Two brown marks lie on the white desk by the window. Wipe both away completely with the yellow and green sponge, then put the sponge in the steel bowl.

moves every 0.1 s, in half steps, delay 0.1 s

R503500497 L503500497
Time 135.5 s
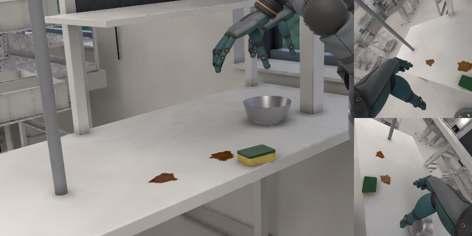C516 R571567658500600500400500507096t515488623i521606624m504606625r487607622l472604602e649554675 L540561581500600500600500494096t515512623i521394624m504394625r487393622l472396602e573526513

R500506491500494500500t500505501i500495501m500495500r500495500l500497502
R501518482501484502500
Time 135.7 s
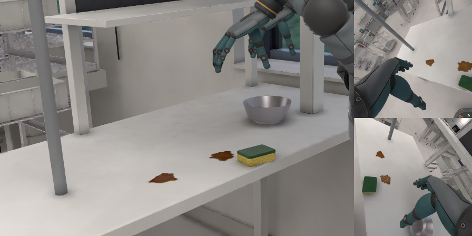C516 R571567658500600500400500506096t515488623i521605624m504606625r487606622l472604602e649554675 L540561581500600500600500494096t515512623i521394624m504394625r487393622l472396602e573526513

R498528472501474502500t500504501i500495501m500495500r500495500l500497502
R496536467502468504500t500505500i500496500m500495500r500495500l500496502
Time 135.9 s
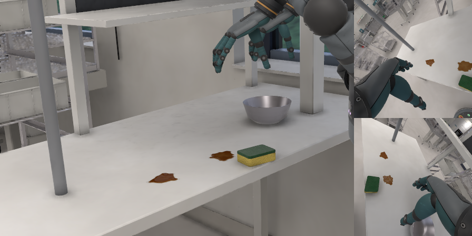C516 R571570656499600500400499499094t515493624i521601625m504602625r488602622l472602604e648556676 L540561581500600500600500494096t515512623i521394624m504394625r487393622l472396602e573526513

R497540464502466504500t500505501i500498500m500499500
R498540463501466502500t500518502i500492501m500496500
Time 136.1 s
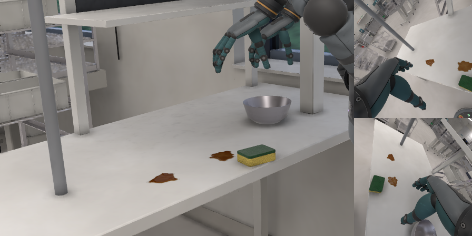C516 R570574652498600501401498486088t515496624i521598626m504599625r488599622l472599605e647560678 L540561581500600500600500494096t515512623i521394624m504394625r487393622l472396602e573526513

R498540463501466502500t500504500i500498500m500498500
R497540464502466504500t500512501i500494501m500495500
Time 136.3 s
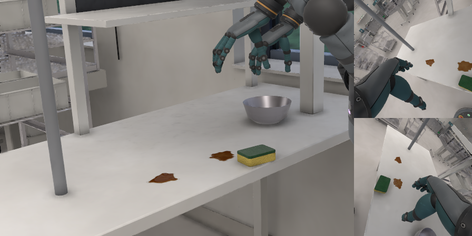C516 R570579648498600501404498473076t515504626i521594626m504598625r488598622l472598605e646563679 L540561581500600500600500494096t515512623i521394624m504394625r487393622l472396602e573526513

R496538467502466504500t500491498i500503499m500499500
R496536469503466501500t500491499m500501500
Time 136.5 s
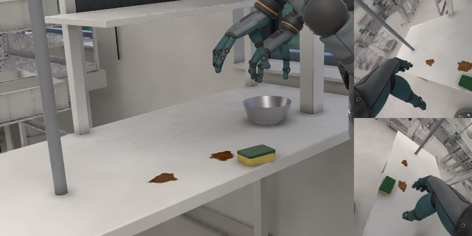C516 R569583645496600501408497461072t515507626i521592626m504595625r488598622l472598605e646565679 L540561581500600500600500494096t515512623i521394624m504394625r487393622l472396602e573526513

R495534469503466501500
R493532470502466504500
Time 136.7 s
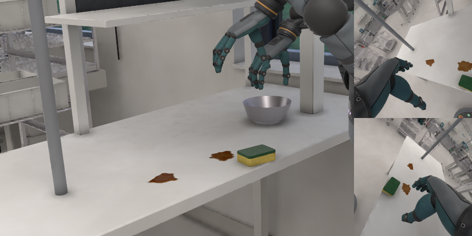C516 R568587641496600502414497449083t515498625i521596625m504596625r488598622l472598605e645566680 L540561581500600500600500494096t515512623i521394624m504394625r487393622l472396602e573526513

R493528475502466504500
R495522480501466502500
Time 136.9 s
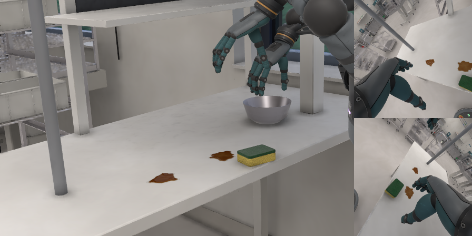C516 R567591638494600501422496438085t515496625i521596625m504597625r488598622l472598605e643567681 L540561581500600500600500494096t515512623i521394624m504394625r487393622l472396602e573526513

R494520483501466502500
R494520483502466504500
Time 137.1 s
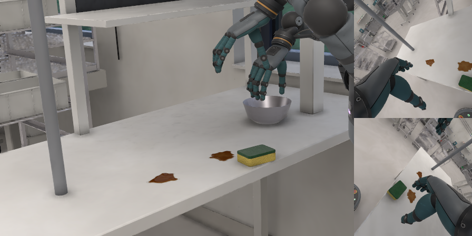C516 R566593637494600501431496428085t515496625i521596625m504597625r488598622l472598605e640568682 L540561581500600500600500494096t515512623i521394624m504394625r487393622l472396602e573526513

R494518483502466504500
R494518483501466502500
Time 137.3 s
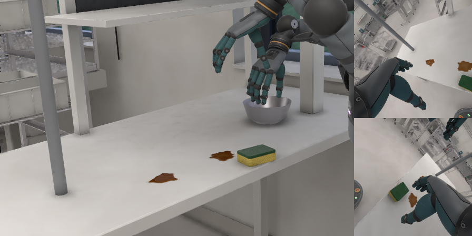C516 R565596635492600501441496419085t515496625i521596625m504597625r488598622l472598605e637569682 L540561581500600500600500494096t515512623i521394624m504394625r487393622l472396602e573526513

R494520483501466502500
R492520484502466504500
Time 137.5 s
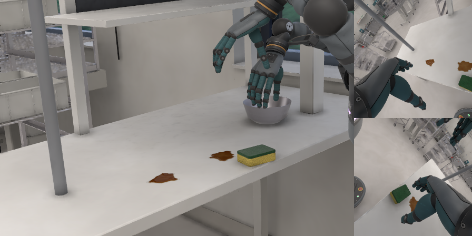C516 R564598633492600500452496412085t515496625i521596625m504597625r488598622l472598605e634570683 L540561581500600500600500494096t515512623i521394624m504394625r487393622l472396602e573526513

R492518484502466504500
R492518484501466502500
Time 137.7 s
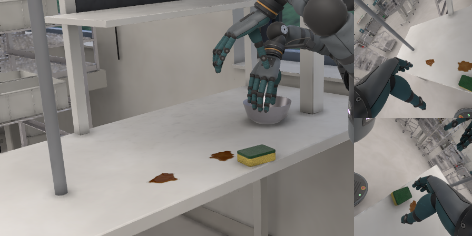C516 R563600632490600499464496407085t515496625i521596625m504597625r488598622l472598605e630572684 L540561581500600500600500494096t515512623i521394624m504394625r487393622l472396602e573526513

R491518486501466502500
R491516486502466504500
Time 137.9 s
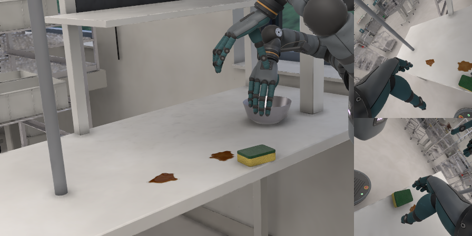C516 R562602630490599498477496403085t515496625i521596625m504597625r488598622l472598605e625573684 L540561581500600500600500494096t515512623i521394624m504394625r487393622l472396602e573526513

R493516485503466503500
R493516485503466503500
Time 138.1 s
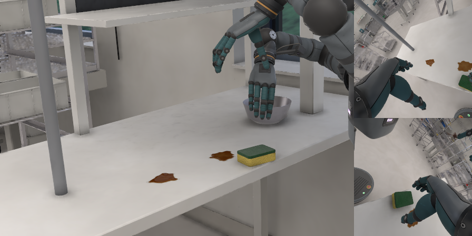C516 R561604629489599497490496401085t515496625i521596625m504597625r488598622l472598605e621575684 L540561581500600500600500494096t515512623i521394624m504394625r487393622l472396602e573526513

R493514485501466502500
R494512487501466502500
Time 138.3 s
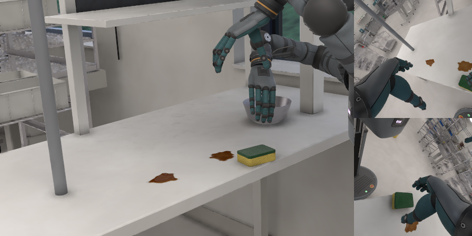C516 R560606627489599497503497400085t515496625i521596625m504597625r488598622l472598605e616578684 L540561581500600500600500494096t515512623i521394624m504394625r487393622l472396602e573526513

R496512491502466504500
R496510491502466504500
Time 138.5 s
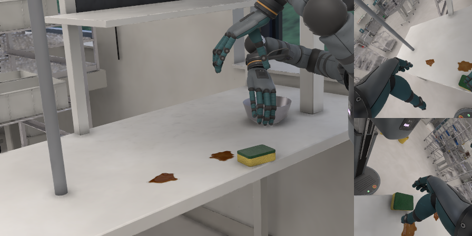C516 R559607626488599495516497401085t515496625i521596625m504597625r488598622l472598605e611580683 L540561581500600500600500494096t515512623i521394624m504394625r487393622l472396602e573526513

R490520483503466503500
R480538472503466503500
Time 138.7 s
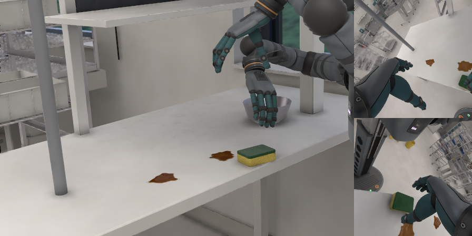C516 R558609625488599494529498404085t515496625i521596625m504597625r488598622l472598605e607582682 L540561581500600500600500494096t515512623i521394624m504394625r487393622l472396602e573526513

R479544468501470502500
R483538473501474502500
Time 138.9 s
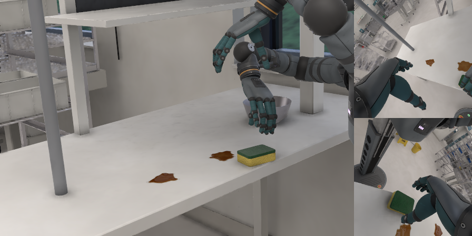C516 R555614622488599494541499409085t515496625i521596625m504597625r488598622l472598605e600585680 L540561581500600500600500494096t515512623i521394624m504394625r487393622l472396602e573526513

R490524483501484502500
hold
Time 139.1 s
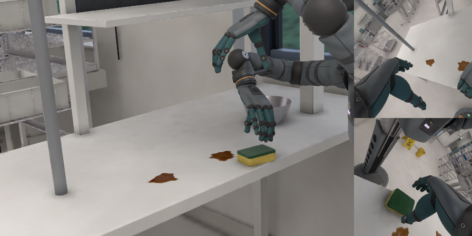C516 R553618620488599493549500413085t515496625i521596625m504597625r488598622l472598605e595588678 L540561581500600500600500494096t515512623i521394624m504394625r487393622l472396602e573526513

Re497496499 L504498498
hold
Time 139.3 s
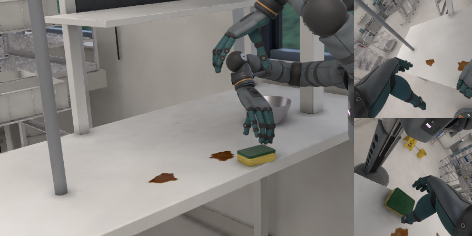C516 R553618619488599493550500413085t515496625i521596625m504597625r488598622l472598605e594589677 L540561581500600500600500494096t515512623i521394624m504394625r487393622l472396602e573526513

R501498497
hold
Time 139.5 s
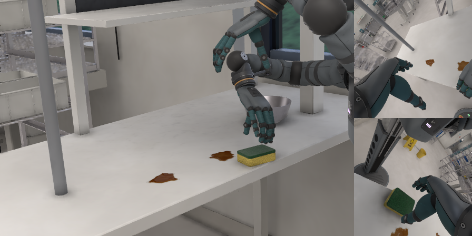C516 R553618619488599493550500413085t515496625i521596625m504597625r488598622l472598605e594588677 L540560581500600500600500494096t515512623i521394624m504394625r487393622l472396602e573526513

hold
hold
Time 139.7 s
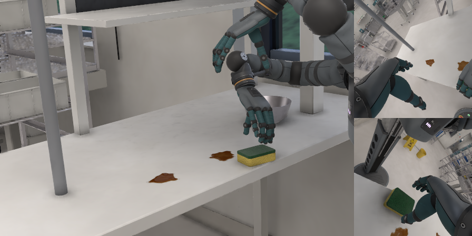C516 R553618619488599493550500413085t515496625i521596625m504597625r488598622l472598605e594588677 L540560581500600500600500494096t515512623i521394624m504394625r487393622l472396602e573526513

R505498496
hold
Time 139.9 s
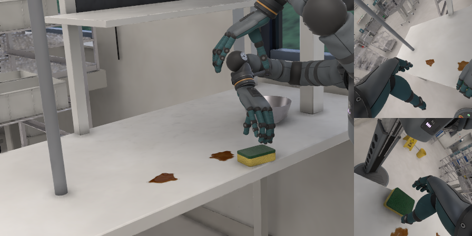C516 R553618619488599493550500413085t515496625i521596625m504597625r488598622l472598605e594588677 L540560581500600500600500494096t515512623i521394624m504394625r487393622l472396602e573526513

hold
R502502499
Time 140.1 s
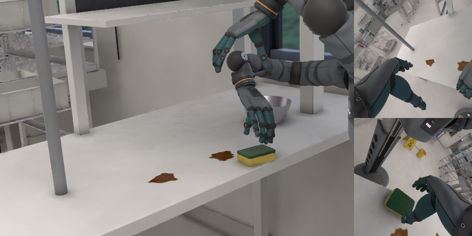C516 R553618619488599493550500413085t515496625i521596625m504597625r488598622l472598605e594588677 L540560581500600500600500494096t515512623i521394624m504394625r487393622l472396602e573526513

R502520499
R502538499
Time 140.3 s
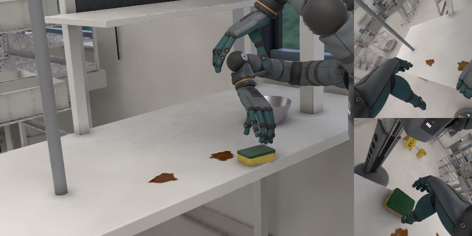C516 R553619619488599493550500413085t515496625i521596625m504597625r488598622l472598605e594588677 L540560581500600500600500494096t515512623i521394624m504394625r487393622l472396602e573526513

R502546499
R502548499
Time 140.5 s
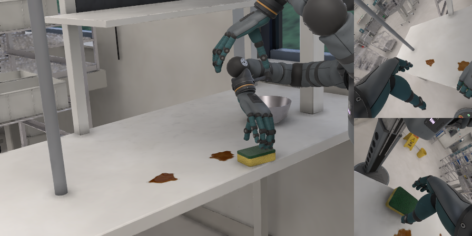C516 R553624619488599493550500413085t515496625i521596625m504597625r488598622l472598605e595589677 L540560581500600500600500494096t515512623i521394624m504394625r487393622l472396602e573526513

R502542499
R502534499
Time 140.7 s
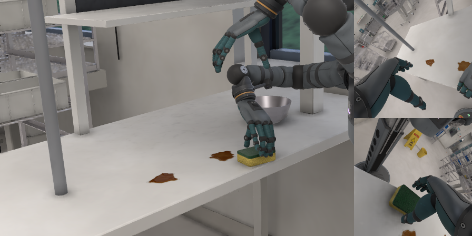C516 R553629619488599493550500413085t515496625i521596625m504597625r488598622l472598605e596591677 L540560581500600500600500494096t515512623i521394624m504394625r487393622l472396602e573526513

R503518497
R503506497
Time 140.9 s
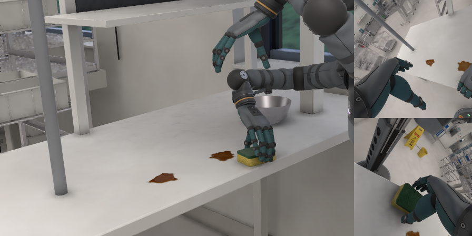C516 R553632619488599493550500413085t515496625i521596625m504597625r488598622l472598605e597592677 L540560581500600500600500494096t515512623i521394624m504394625r487393622l472396602e573526513

hold
hold
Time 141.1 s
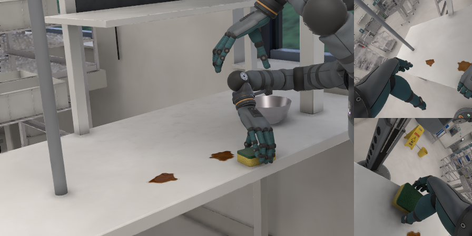C516 R553633619488599493550500413085t515496625i521596625m504597625r488598622l472598605e597592677 L540560581500600500600500494096t515512623i521394624m504394625r487393622l472396602e573526513

Rt500502500i500496500m500497500r500497500l500501500
Rt500508500i500491500m500492500r500492500l500496502
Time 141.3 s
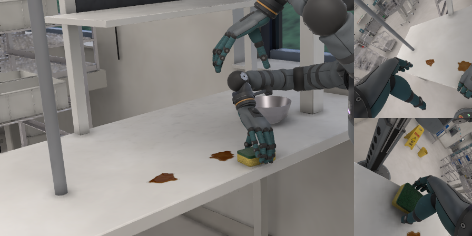C516 R553633619488599493550500413085t515496625i521596625m504597625r488597622l472598605e597592677 L540560581500600500600500494096t515512623i521394624m504394625r487393622l472396602e573526513

Rt500511500i500487500m500488500r500488500l501491504
Rt500510500i500487500m500488500r500488500l501489503
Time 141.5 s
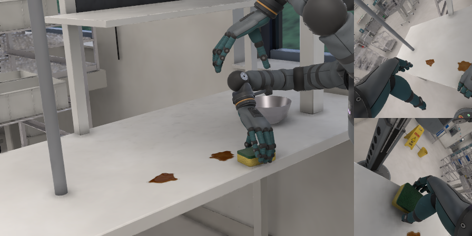C516 R553633619488599493550500413073t515502625i521589625m504591625r488592622l472596607e597592677 L540560581500600500600500494096t515512623i521394624m504394625r487393622l472396602e573526513

Rt500510500i500493500m500488500r500488500l500489502
Rt500510500i500495500m500495500r500495500l500492500
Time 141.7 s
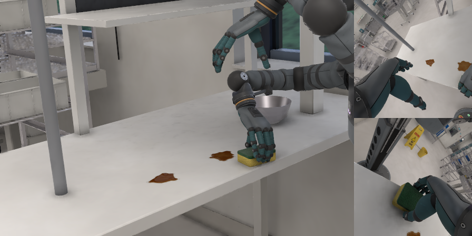C516 R553633619488599493550500413061t515507625i521582625m504583625r488583622l473587609e597592677 L540560581500600500600500494096t515512623i521394624m504394625r487393622l472396602e573526513

Rt500509500i500495500m500495500r500495500
Rt500508500i500494500r500495500l500494500
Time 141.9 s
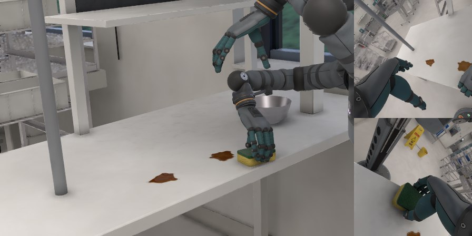C516 R553633619488599493550500413055t515510625i521581625m504580625r488580622l473582609e597592677 L540560581500600500600500494096t515512623i521394624m504394625r487393622l472396602e573526513

Rt501519498i500488499m500493499r500494500l500494500
Rt502529494i500483497m500491498r500494500l500494500
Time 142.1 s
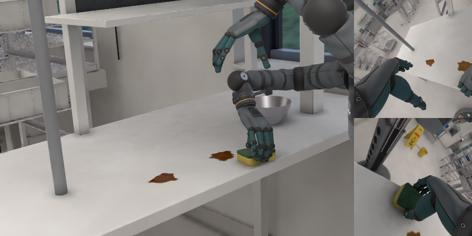C516 R553633619488599493550500413052t515512625i521578625m504578626r487578622l473579609e597592677 L540560581500600500600500494096t515512623i521394624m504394625r487393622l472396602e573526513

Rt502529494i500483497m500490498r500493500l500495500
Rt501520495m500490498r500491500l500493500
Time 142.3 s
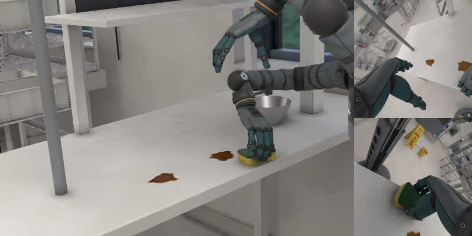C516 R553633619488599493550500413035t517523624i521572625m504574625r487575622l473575609e597592677 L540560581500600500600500494096t515512623i521394624m504394625r487393622l472396602e573526513

Rt499510498i500491499m500493499r500490499l500493500
Rt499505499i500494500r500491499l500494500
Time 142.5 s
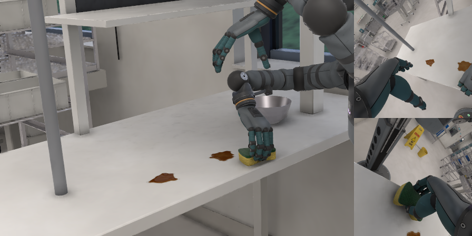C516 R553633619488599493550500413028t517526623i521569624m504570624r487571622l473571609e597592677 L540560581500600500600500494096t515512623i521394624m504394625r487393622l472396602e573526513

Rt498503500i500495500m500496500l500495500
Rt498503499i500496499r501494499
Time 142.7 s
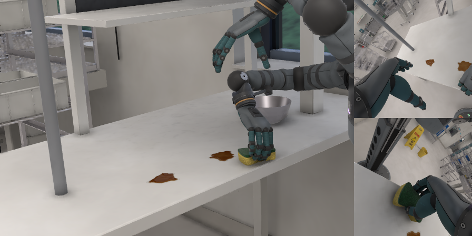C516 R553633619488599493550500413032t517522624i521569625m504569625r487568622l473567609e597592677 L540560581500600500600500494096t515512623i521394624m504394625r487393622l472396602e573526513

Rt499504499i500496499m500497500
Rt499505500i500497500
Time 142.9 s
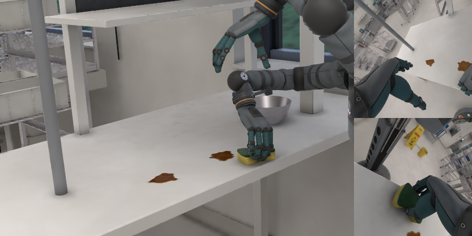C516 R553633619488599493550500413036t516518624i521569625m504568625r487566622l473565609e597592677 L540560581500600500600500494096t515512623i521394624m504394625r487393622l472396602e573526513

R497494497500502500500t499506500m500498500l500499500
R481478491500510500500t499506500i500497500
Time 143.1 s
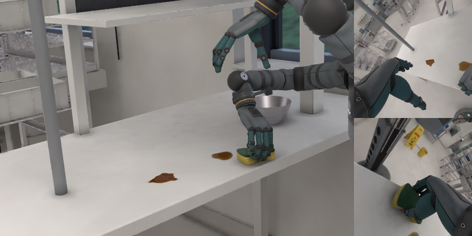C516 R553632619488599493550500413039t516515625i521569626m504568625r488566622l473565609e597592677 L540560581500600500600500494096t515512623i521394624m504394625r487393622l472396602e573526513

R466466485500518500500
R461474483500524500500t499507499i500497499
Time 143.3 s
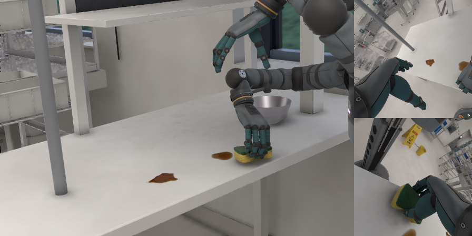C516 R550630618488599493545500411040t516514625i521570626m504569626r488566622l473565609e596592677 L540560581500600500600500494096t515512623i521394624m504394625r487393622l472396602e573526513

R458486482501530502500
R448494478501534502500e474496488
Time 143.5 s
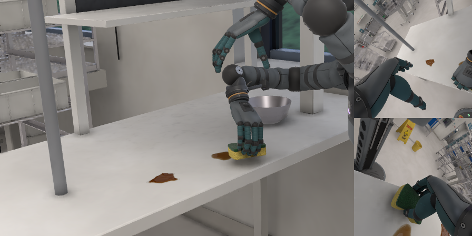C516 R546627617487599495536500407041t516513625i521570626m504569626r488565622l473565609e593592675 L540560581500600500600500494096t515512623i521394624m504394625r487393622l472396602e573526513

R438498476500534500500
R434498476500536500500m500499500
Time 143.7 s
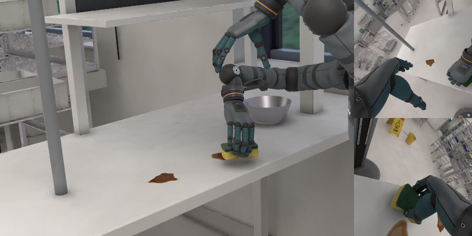C516 R539627614486599497524500403041t516513625i521570626m504569626r488565622l473564609e590592674 L540560581500600500600500494096t515512623i521394624m504394625r487393622l472396602e573526513

R435498473501536502500
R435500473501536502500
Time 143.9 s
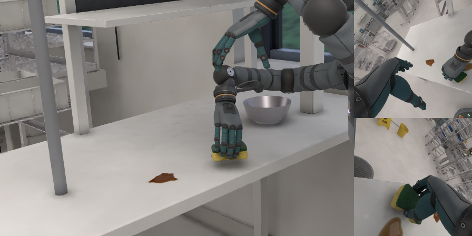C516 R531627612487599499510500401042t516513625i521570626m504569626r488565622l473564609e586592671 L540560581500600500600500494096t515512623i521394624m504394625r487393622l472396602e573526513

R435500475501536502500m500498499
R435498475501536502500
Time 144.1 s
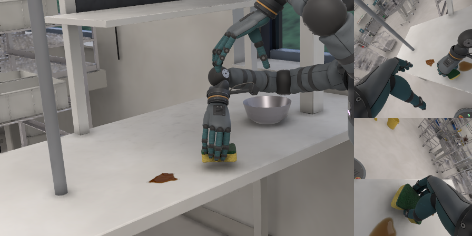C516 R524627609487599501496500400042t516513625i521570626m504569626r488565622l473564609e582592669 L540560581500600500600500494096t515512623i521394624m504394625r487393622l472396602e573526513

R435498473498538501500
R435498473498538501500
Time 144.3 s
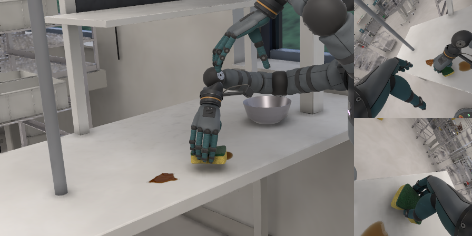C516 R516627607487599503482500402042t516513625i521570626m504569626r488565622l473564609e579593665 L540560581500600500600500494096t515512623i521394624m504394625r487393622l472396602e573526513

R437500474501536502500
R443498476501536502500i500497500
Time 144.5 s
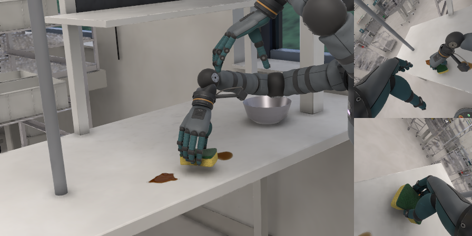C516 R509627604488599504468500405042t516513625i521570626m504569626r488565622l473564609e575593661 L540560581500600500600500494096t515512623i521394624m504394625r487393622l472396602e573526513

R449502480501534502500
R454508482501528502500
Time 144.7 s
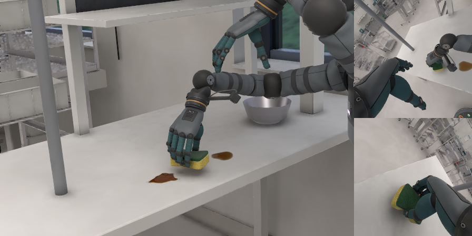C516 R502627602488599506456500410042t516513625i521570626m504569626r488565622l473564609e571592658 L540560581500600500600500494096t515512623i521394624m504394625r487393622l472396602e573526513

R462512485501522502500
R481508491
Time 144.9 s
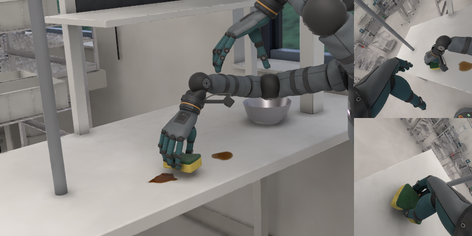C516 R497628600489599507447500415042t516513625i521570626m504569626r488565622l473564609e569592654 L540560581500600500600500494096t515512623i521394624m504394625r487393622l472396602e573526513

R498502496
hold
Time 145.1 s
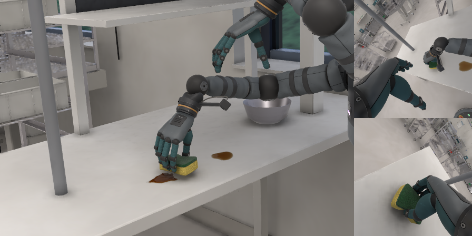C516 R496629599488599508445500417042t516513625i521570626m504569626r488565622l473564609e567592652 L540560581500600500600500494096t515512623i521394624m504394625r487393622l472396602e573526513

hold
hold
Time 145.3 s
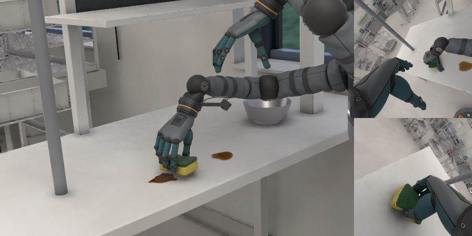C516 R496629599488599508445500417042t516513625i521570626m504569626r488565622l473564609e567592652 L540560581500600500600500494096t515512623i521394624m504394625r487393622l472396602e573526513

R499516494
R494530487
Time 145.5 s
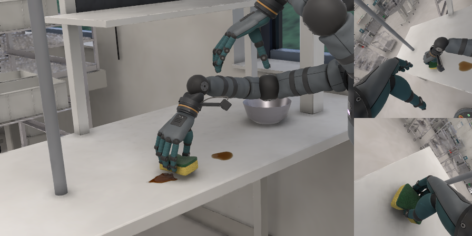C516 R496629599488599508445500417042t516513625i521570626m504569626r488565622l473564609e567592652 L540560581500600500600500494096t515512623i521394624m504394625r487393622l472396602e573526513

R482524466e479502464
R467508443e466488441
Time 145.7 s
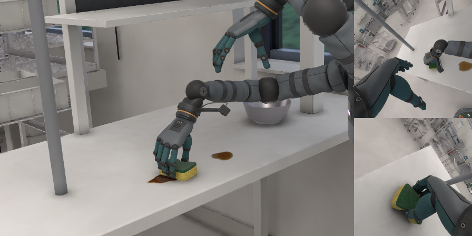C516 R494633598488599508445500417042t516512625i521570626m504569626r488565622l473564609e567594651 L540560581500600500600500494096t515512623i521394624m504394625r487393622l472396602e573526513

R456504428500500500500e459488417
R453502427
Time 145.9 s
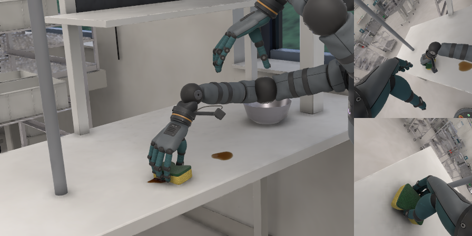C516 R490633591488599508445500417042t516512625i521570626m504568625r488565622l473565609e564592645 L540560581500600500600500494096t515512623i521394624m504394625r487393622l472396602e573526513

R455500450
R463500482
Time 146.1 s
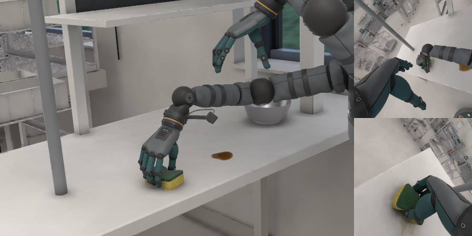C516 R484634584489599508445500417042t516512625i521569626m504568625r488565622l473565609e559591635 L540561581500600500600500494096t515512623i521394624m504394625r487393622l472396602e573526513

R485500516
R509502542
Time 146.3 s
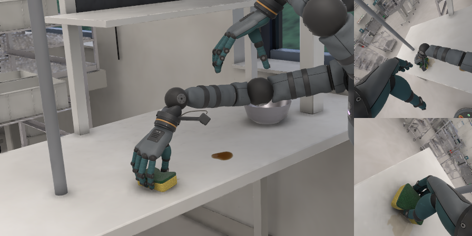C516 R481633583489599508445500417042t516512625i521569626m504568625r488565622l473565609e557589628 L540560581500600500600500494096t515512623i521394624m504394625r487393622l472396602e573526513

R534502568
R550500580
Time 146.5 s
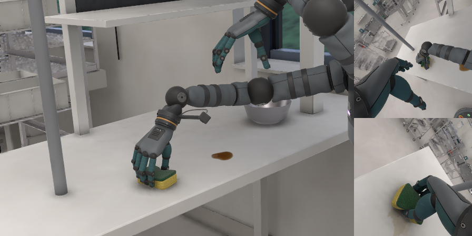C516 R482633588488599508445500417041t516513625i521570626m504568625r488565622l473565609e558589631 L540560581500600500600500494096t515512623i521394624m504394625r487393622l472396602e573526513

R553496577500502500500t499508500
R550490565500504500500
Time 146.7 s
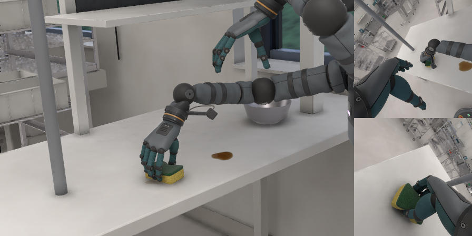C516 R487633597488599508444500417042t516513625i521570626m504569625r488565622l473565609e562592642 L540560581500600500600500494096t515512623i521394624m504394625r487393622l472396602e573526513

R547480553499510498500
R544474548499516498500e535486556
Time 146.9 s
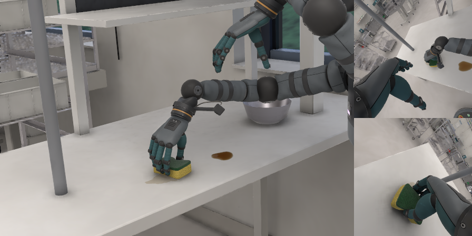C516 R492632604488599508443499418042t516512625i521570626m504569625r488565622l473565609e566593650 L540560581500600500600500494096t515512623i521394624m504394625r487393622l472396602e573526513

R547480549502524499500e539488555
R550492552502532499500e547496553
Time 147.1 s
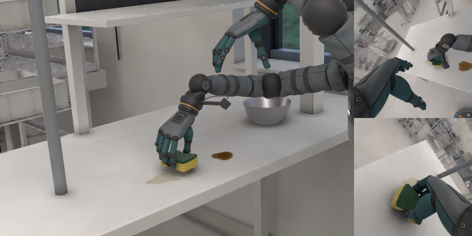C516 R497629609489599509437499423042t516512625i521570626m504569625r488565622l473564609e571592657 L540560581500600500600500494096t515512623i521394624m504394625r487393622l472396602e573526513

R555498556499536498500
R556498560500536500500
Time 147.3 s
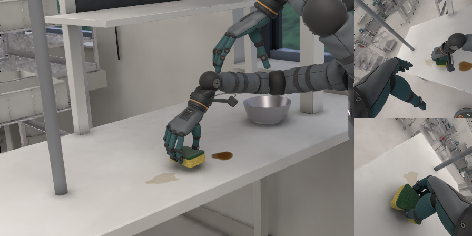C516 R503629615490599510427500432042t516512625i521570626m504569625r488565622l473564609e576591663 L540560581500600500600500494096t515512623i521394624m504394625r487393622l472396602e573526513

R554502554500534500500
R546504547499530498500
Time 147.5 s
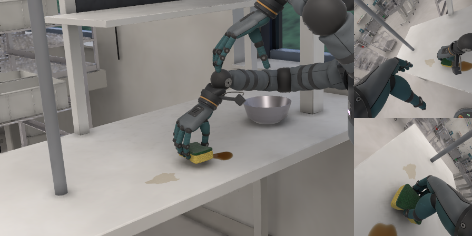C516 R509629622491599512418499442042t516512625i521570626m504569625r488565622l473564609e583591669 L540560581500600500600500494096t515512623i521394624m504394625r487393622l472396602e573526513

R539514541499522498500
R538526533502514499500
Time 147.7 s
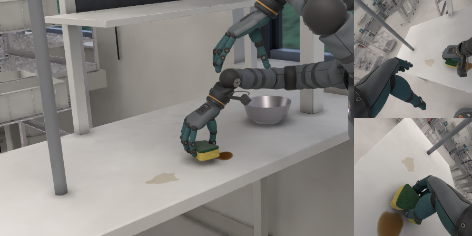C516 R513630628493599512413499451042t516512625i521570626m504569625r488565622l473564609e589590673 L540560581500600500600500494096t515512623i521394624m504394625r487393622l472396602e573526513

R545522512502508499500
R558512491
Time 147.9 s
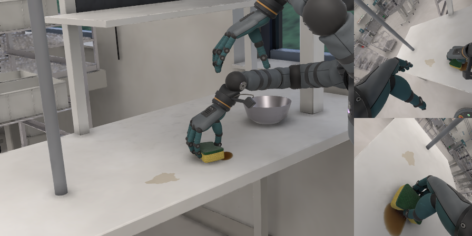C516 R517633631493599513411500455042t516512625i521570626m504569625r488565622l473564609e594590676 L540560581500600500600500494096t515512623i521394624m504394625r487393622l472396602e573526513

R575506476
R585504474
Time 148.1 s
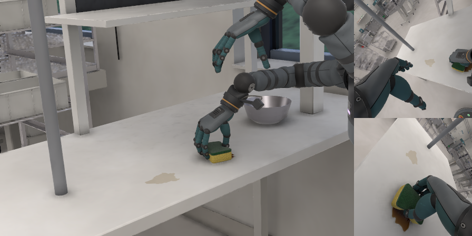C516 R524633629493599513410499456042t516512625i521570626m504569625r488565622l473565609e598590678 L540560581500600500600500494096t515512623i521394624m504394625r487393622l472396602e573526513

R574502488
R549502506
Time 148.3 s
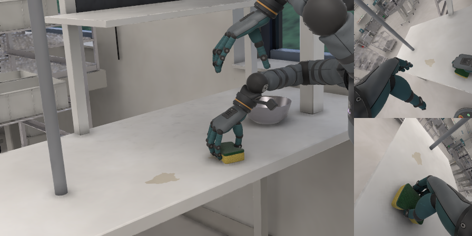C516 R533633627493599513410499456042t516512625i521570626m504569625r488565622l473565609e603588680 L540560581500600500600500494096t515512623i521394624m504394625r487393622l472396602e573526513

R512504521
R478502528
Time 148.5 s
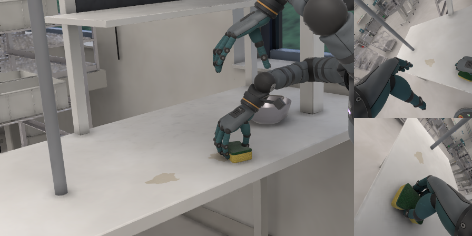C516 R537633629493599513410499456042t516512625i521570626m504569625r488565622l473564609e607586682 L540560581500600500600500494096t515512623i521394624m504394625r487393622l472396602e573526513

R444502532
R421500530
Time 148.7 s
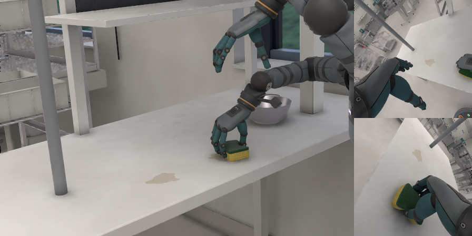C516 R533633632494599513410500456042t516512625i521570626m504569625r488565622l473564609e608586682 L540560581500600500600500494096t515512623i521394624m504394625r487393622l472396602e573526513

R425496524
R441486516
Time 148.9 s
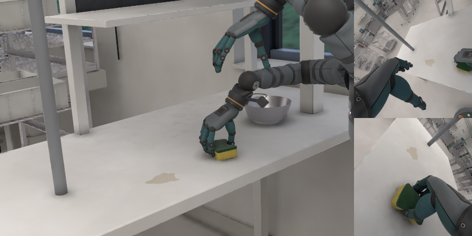C516 R524633635494599513410500456042t516512625i521570626m504569625r488565622l473564609e603588680 L540561581500600500600500494096t515512623i521394624m504394625r487393622l472396602e573526513

R463468511e472492491
R478454506 L505498497
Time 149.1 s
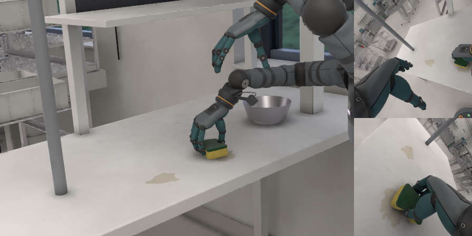C516 R518632637495599513410501456042t516512625i521570626m504569625r488565622l473564609e599589679 L539561581500600500600500494096t515512623i521394624m504394625r487393622l472396602e573526513

R492466502
hold
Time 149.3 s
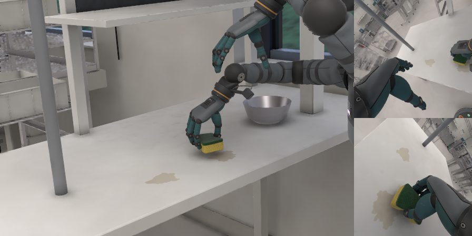C516 R516627638494599513410500456042t516512625i521570626m504569625r488565622l473564609e597587678 L540560581500600500600500494096t515512623i521394624m504394625r487393622l472396602e573526513

hold
hold
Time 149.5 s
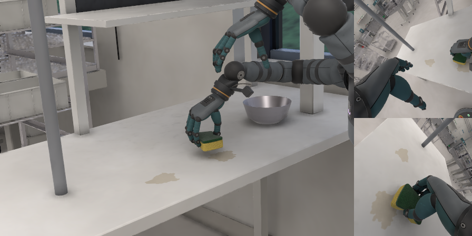C516 R516626638494599513410500456042t516512625i521570626m504569625r488565622l473564609e596587678 L540560581500600500600500494096t515512623i521394624m504394625r487393622l472396602e573526513

hold
R519488522500508500500
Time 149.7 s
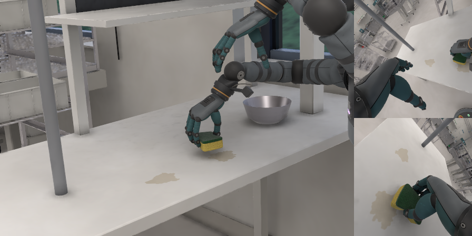C516 R516626638494599513410500456042t516512625i521570626m504569625r488565622l473564609e596587678 L540560581500600500600500494096t515512623i521394624m504394625r487393622l472396602e573526513

R538474549500514500500
R554466565500520500500
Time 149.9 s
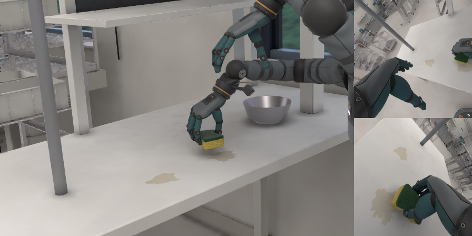C516 R519625642494599513409500459042t516512625i521570626m504569625r488565622l473564609e598586679 L539561581500600500600500494096t515512623i521394624m504394625r487393622l472396602e573526513

R561462573500522500500
R563460579500524500500
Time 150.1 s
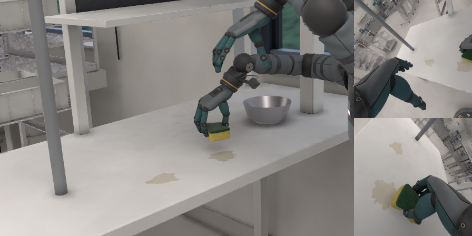C516 R525621649495599513406500466042t516512625i521570626m504569625r488565622l473564609e606583682 L540560581500600500600500494096t515512623i521394624m504394625r487393622l472396602e573526513

R563458579500524500500
R562460577500524500500
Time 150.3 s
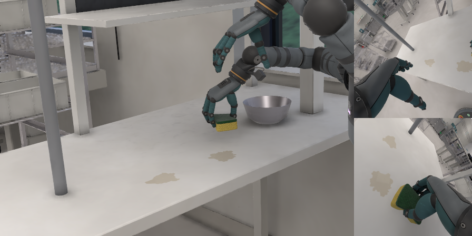C516 R532617659496599513403500475042t516512625i521570626m504569625r488565622l473564609e615579684 L540560581500600500600500494096t515512623i521394624m504394625r487393622l472396602e573526513

R562460577500524500500
R563464579500526500500
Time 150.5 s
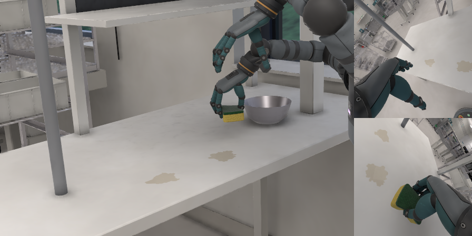C516 R539612667497599514401499484042t516512625i521570626m504569625r488565622l473564609e625575684 L540560581500600500600500494096t515512623i521394624m504394625r487393622l472396602e573526513

R564468581502528499500
R565476582501522497500e561480485
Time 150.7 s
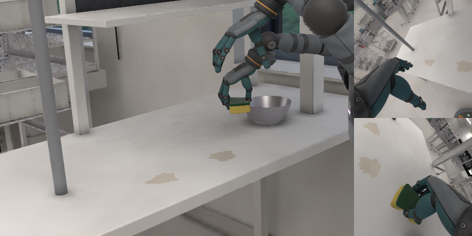C516 R545608676498599514400499495042t516512625i521570626m504569625r488565622l473564609e633571683 L540560581500600500600500494096t515512623i521394624m504394625r487393622l472396602e573526513

R567484583499514498500e558486482
R568494585500510500500e557492480
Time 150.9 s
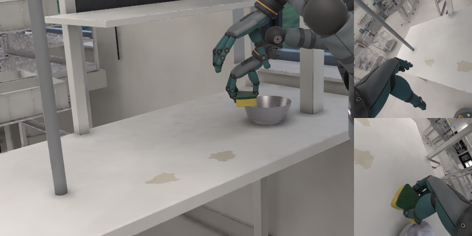C516 R553606686500599514400500502042t516512625i521570626m504569625r488565622l473564609e641568682 L540560581500600500600500494096t515512623i521394624m504394625r487393622l472396602e573526513

R568500585502510499500
R567504583502512499500
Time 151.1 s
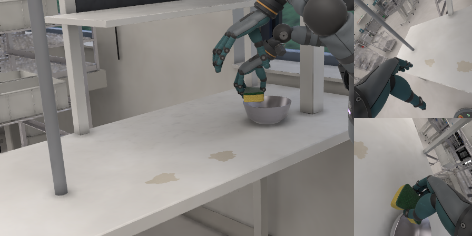C516 R560606696500599514400500506042t516512625i521570626m504569625r488565622l473564609e647567679 L540560581500600500600500494096t515512623i521394624m504394625r487393622l472396602e573526513

R564506581500512500500
R554506568500510500500
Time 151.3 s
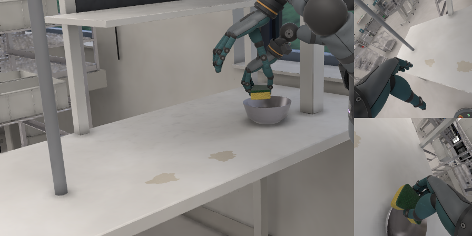C516 R567607705501599514401500510042t516512625i521570626m504569625r488565622l473564609e652566677 L540560581500600500600500494096t515512623i521394624m504394625r487393622l472396602e573526513

R542504549502508499500
R524502524
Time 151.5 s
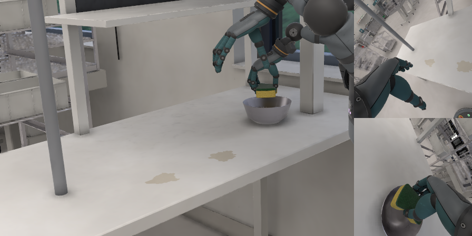C516 R573607712502599513401500514042t516512625i521570626m504569625r488565622l473564609e655566676 L540560581500600500600500494096t515512623i521394624m504394625r487393622l472396602e573526513

R509500505500502500500
R501498497
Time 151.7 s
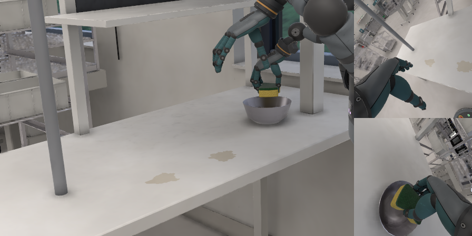C516 R575608714502599514401500515042t516512625i521570626m504569625r488565622l473564609e656566675 L540560581500600500600500494096t515512623i521394624m504394625r487393622l472396602e573526513

hold
R502502499
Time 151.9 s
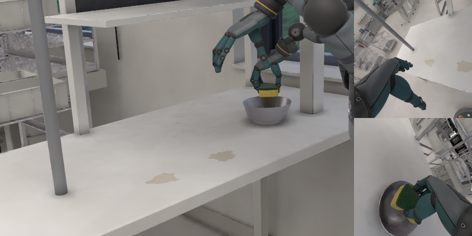C516 R574608714502599513401500515042t516512625i521570626m504569625r488565622l473564609e656566675 L540560581500600500600500494096t515512623i521394624m504394625r487393622l472396602e573526513

R503520503
R503540507
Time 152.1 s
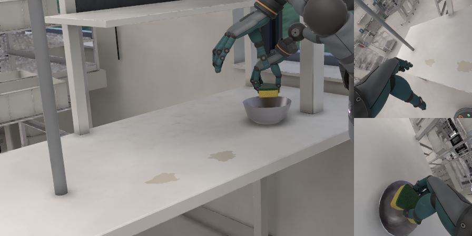C516 R575609715502599513401500515042t516512625i521570626m504569625r488565622l473564609e656566675 L540560581500600500600500494096t515512623i521394624m504394625r487393622l472396602e573526513

R503550507
R504552505
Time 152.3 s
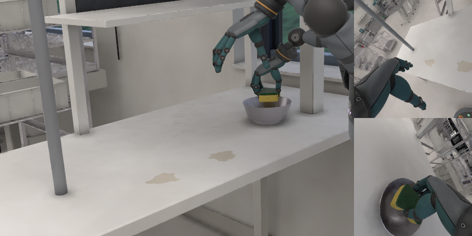C516 R575614716502599513401500515042t516512625i521570626m504569625r488565622l473564609e656567675 L540560581500600500600500494096t515512623i521394624m504394625r487393622l472396602e573526513

R504550500
R503548497
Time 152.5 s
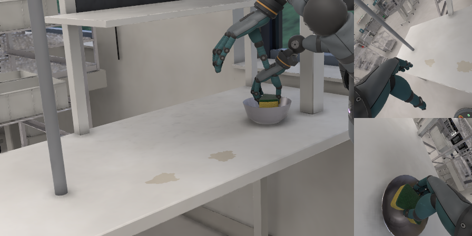C516 R575620716502599513401500515042t516512625i521570626m504569625r488565622l473564609e655568675 L540560581500600500600500494096t515512623i521394624m504394625r487393622l472396602e573526513

R501544497
R501536497
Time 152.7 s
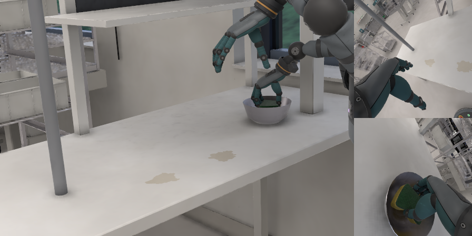C516 R575625716502599513401500515042t516512625i521570626m504569625r488565622l473564609e655568676 L540560581500600500600500494096t515512623i521394624m504394625r487393622l472396602e573526513

R501520497
hold
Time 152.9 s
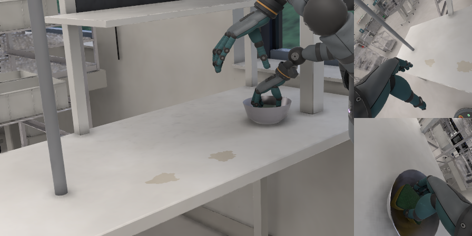C516 R575629716502599513401500515042t516512625i521570626m504569625r488565622l473564609e655569676 L540560581500600500600500494096t515512623i521394624m504394625r487393622l472396602e573526513

hold
hold
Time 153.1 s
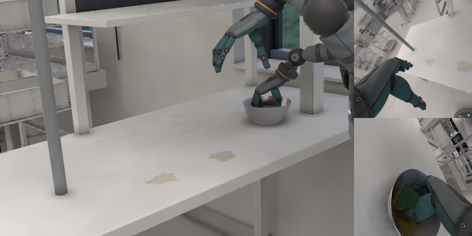C516 R575629716502599513401500515042t516512625i521570626m504569625r488565622l473564609e655569676 L540560581500600500600500494096t515512623i521394624m504394625r487393622l472396602e573526513

R504498498
Ri500498499r500497500
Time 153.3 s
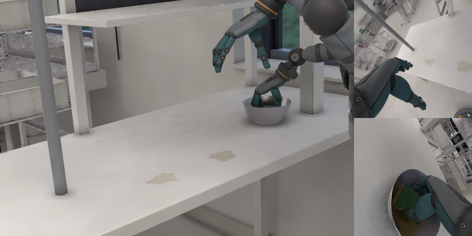C516 R575629716502599513401500515042t516512625i521570626m504569625r488565622l473564609e655569676 L540560581500600500600500494096t515512623i521394624m504394625r487393622l472396602e573526513

Rt499504500i500503500m500504501r500504501l499506501
Rt499496500i500513500m500515501r500517501l499517501
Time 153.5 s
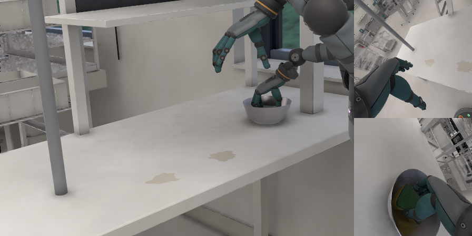C516 R575629716502599513401500515043t516512625i521571626m504569626r488566623l473565609e655569676 L540560581500600500600500494096t515512623i521394624m504394625r487393622l472396602e573526513

Rt499491499i500518499m500519499r500521499l499525499
Rt499492499i500516499m500517498r500516499l499520498
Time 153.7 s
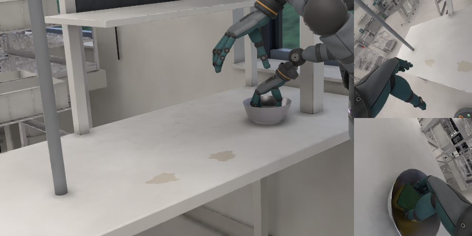C516 R575629716502599513401500515056t516508625i521580626m504580627r487578623l472577611e655569676 L540560581500600500600500494096t515512623i521394624m504394625r487393622l472396602e573526513

Rt499494499r500512498l501511497
Rt500498500i500503500m500503500r500506499
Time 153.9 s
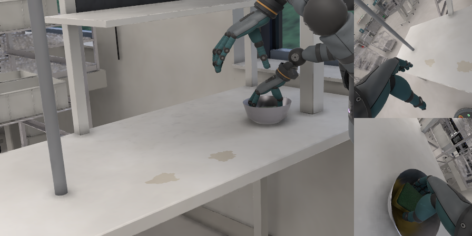C516 R575629716502599513401500515072t515503624i521591625m504590625r487588622l471591609e655569676 L540560581500600500600500494096t515512623i521394624m504394625r487393622l472396602e573526513

Rr500502499
Ri500499500
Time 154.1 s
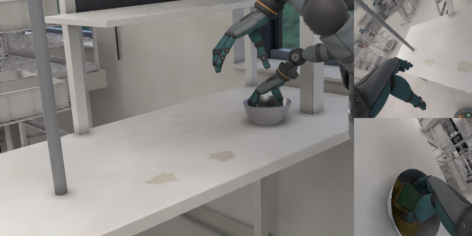C516 R575629716502599513401500515075t515502624i521592625m504592625r487592621l473590609e655569676 L540560581500600500600500494096t515512623i521394624m504394625r487393622l472396602e573526513

Rl499503499
hold
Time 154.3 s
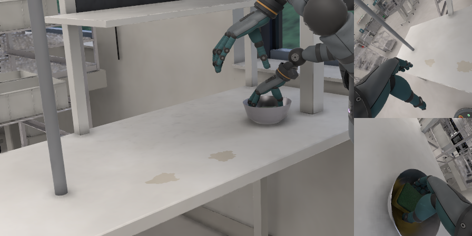C516 R575629716502599513401500515074t515502624i521591625m504591625r487592621l473590609e655569676 L540560581500600500600500494096t515512623i521394624m504394625r487393622l472396602e573526513

hold
hold
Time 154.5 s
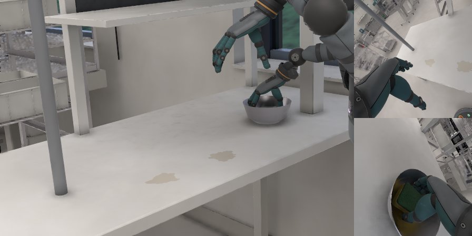C516 R575629716502599513401500515074t515502624i521591625m504591625r487591621l473591608e655569676 L540560581500600500600500494096t515512623i521394624m504394625r487393622l472396602e573526513

hold
R501494497
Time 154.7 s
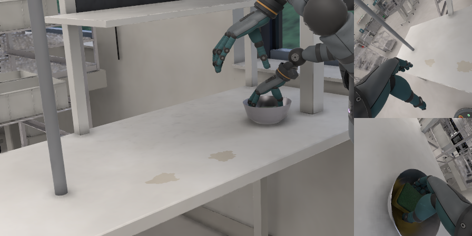C516 R575629716502599513401500515074t515502624i521591625m504591625r487591621l473591608e655569676 L540560581500600500600500494096t515512623i521394624m504394625r487393622l472396602e573526513

R501468497
R501440497
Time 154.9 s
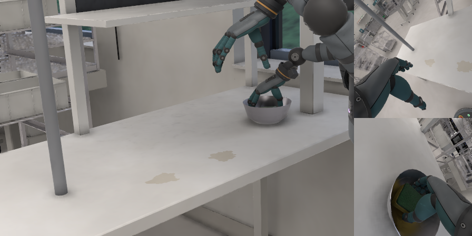C516 R575628716502599513401500515074t515502624i521591625m504591625r487591621l473591608e655569676 L540560581500600500600500494096t515512623i521394624m504394625r487393622l472396602e573526513

R503422497
R506416493
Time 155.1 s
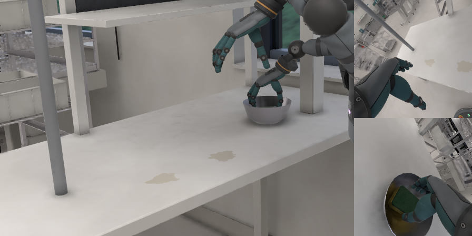C516 R575620716502599513401500515074t515502624i521591625m504591625r487591621l473591608e655568676 L540560581500600500600500494096t515512623i521394624m504394625r487393622l472396602e573526513

R510418480
R520424462
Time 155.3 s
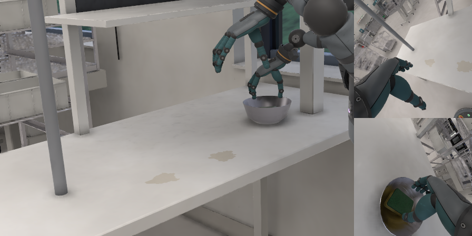C516 R575611715502599514401500515074t515502624i521591625m504591625r487591621l473591608e656567675 L540560581500600500600500494096t515512623i521394624m504394625r487393622l472396602e573526513

R532440437e537490474
R540458420e548494465
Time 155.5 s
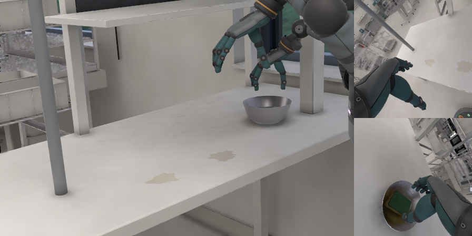C516 R578603710502599514401500515074t515502624i521591625m504591625r487591621l473591608e658565673 L540561581500600500600500494096t515512623i521394624m504394625r487393622l472396602e573526513

R538472425e543494465
R528482441e533496471
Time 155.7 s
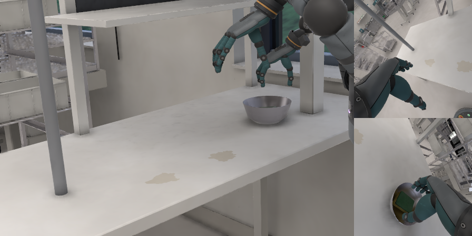C516 R582599702502599514401500515074t515502624i521591625m504591625r487591621l473591608e664564669 L540560581500600500600500494096t515512623i521394624m504394625r487393622l472396602e573526513

R513492467e516498486
Re502502499
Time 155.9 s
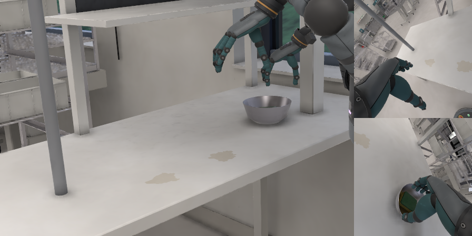C516 R585598696502599514401499515074t515502624i521591625m504591625r487591621l473591608e668564666 L540560581500600500600500494096t515512623i521394624m504394625r487393622l472396602e573526513

R502500499
hold
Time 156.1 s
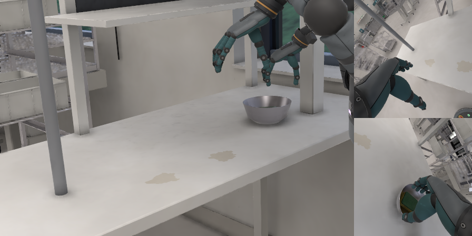C516 R585598696502599514401500515074t515502624i521591625m504591625r487591621l473591608e668564665 L540560581500600500600500494096t515512623i521394624m504394625r487393622l472396602e573526513

hold
hold
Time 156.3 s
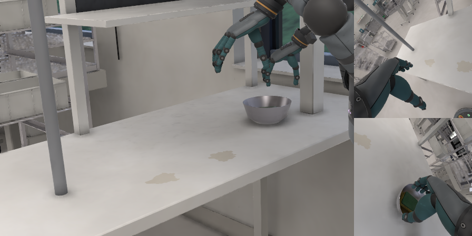C516 R585598696502599513401500515074t515502624i521591625m504591625r487591621l473591608e668564665 L540561581500600500600500494096t515512623i521394624m504394625r487393622l472396602e573526513

R503498497
R503498497
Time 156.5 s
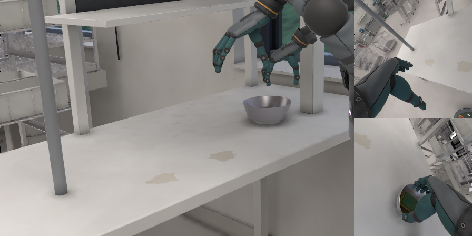C516 R585598696502599513401500515074t515502624i521591625m504591625r487591621l473591608e668564665 L540560581500600500600500494096t515512623i521394624m504394625r487393622l472396602e573526513

hold
hold
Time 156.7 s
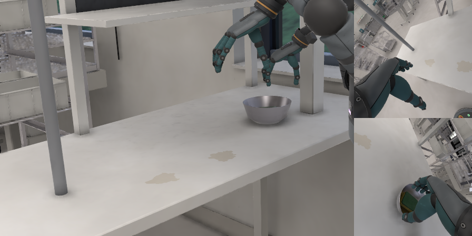C516 R585598696502599513401500515074t515502624i521591625m504591625r487591621l473591608e668564665 L540560581500600500600500494096t515512623i521394624m504394625r487393622l472396602e573526513

hold
hold
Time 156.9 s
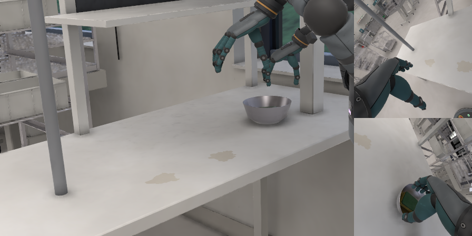C516 R585598696502599513401500515074t515502624i521591625m504591625r487591621l473591608e668564665 L540560581500600500600500494096t515512623i521394624m504394625r487393622l472396602e573526513

hold
hold
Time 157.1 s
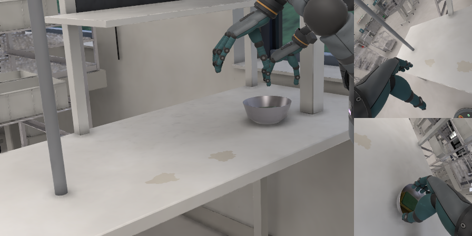C516 R585598696502599513401500515074t515502624i521591625m504591625r487591621l473591608e668564665 L540560581500600500600500494096t515512623i521394624m504394625r487393622l472396602e573526513

hold
hold
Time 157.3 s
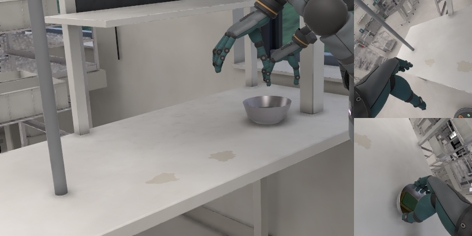C516 R585598696502599513401500515074t515502624i521591625m504591625r487591621l473591608e668564665 L540560581500600500600500494096t515512623i521394624m504394625r487393622l472396602e573526513

hold
hold
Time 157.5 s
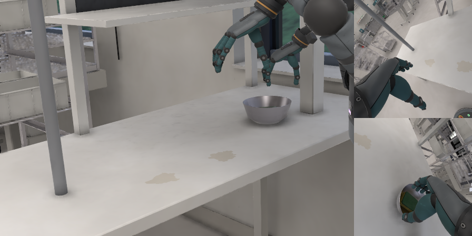C516 R585598696502599513401500515074t515502624i521591625m504591625r487591621l473591608e668564665 L540560581500600500600500494096t515512623i521394624m504394625r487393622l472396602e573526513

hold
hold
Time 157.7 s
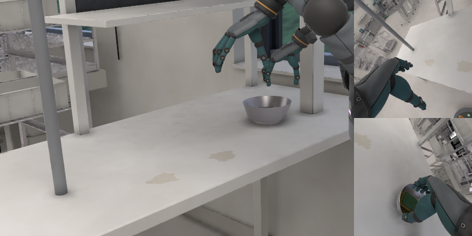C516 R585598696502599513401500515074t515502624i521591625m504591625r487591621l473591608e668564665 L540560581500600500600500494096t515512623i521394624m504394625r487393622l472396602e573526513

hold
hold
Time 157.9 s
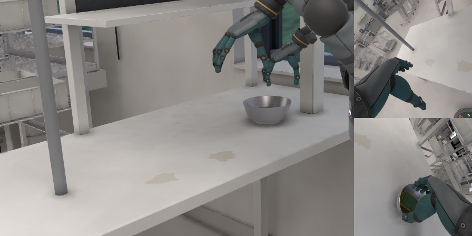C516 R585598696502599513401500515074t515502624i521591625m504591625r487591621l473591608e668564665 L540560581500600500600500494096t515512623i521394624m504394625r487393622l472396602e573526513

done
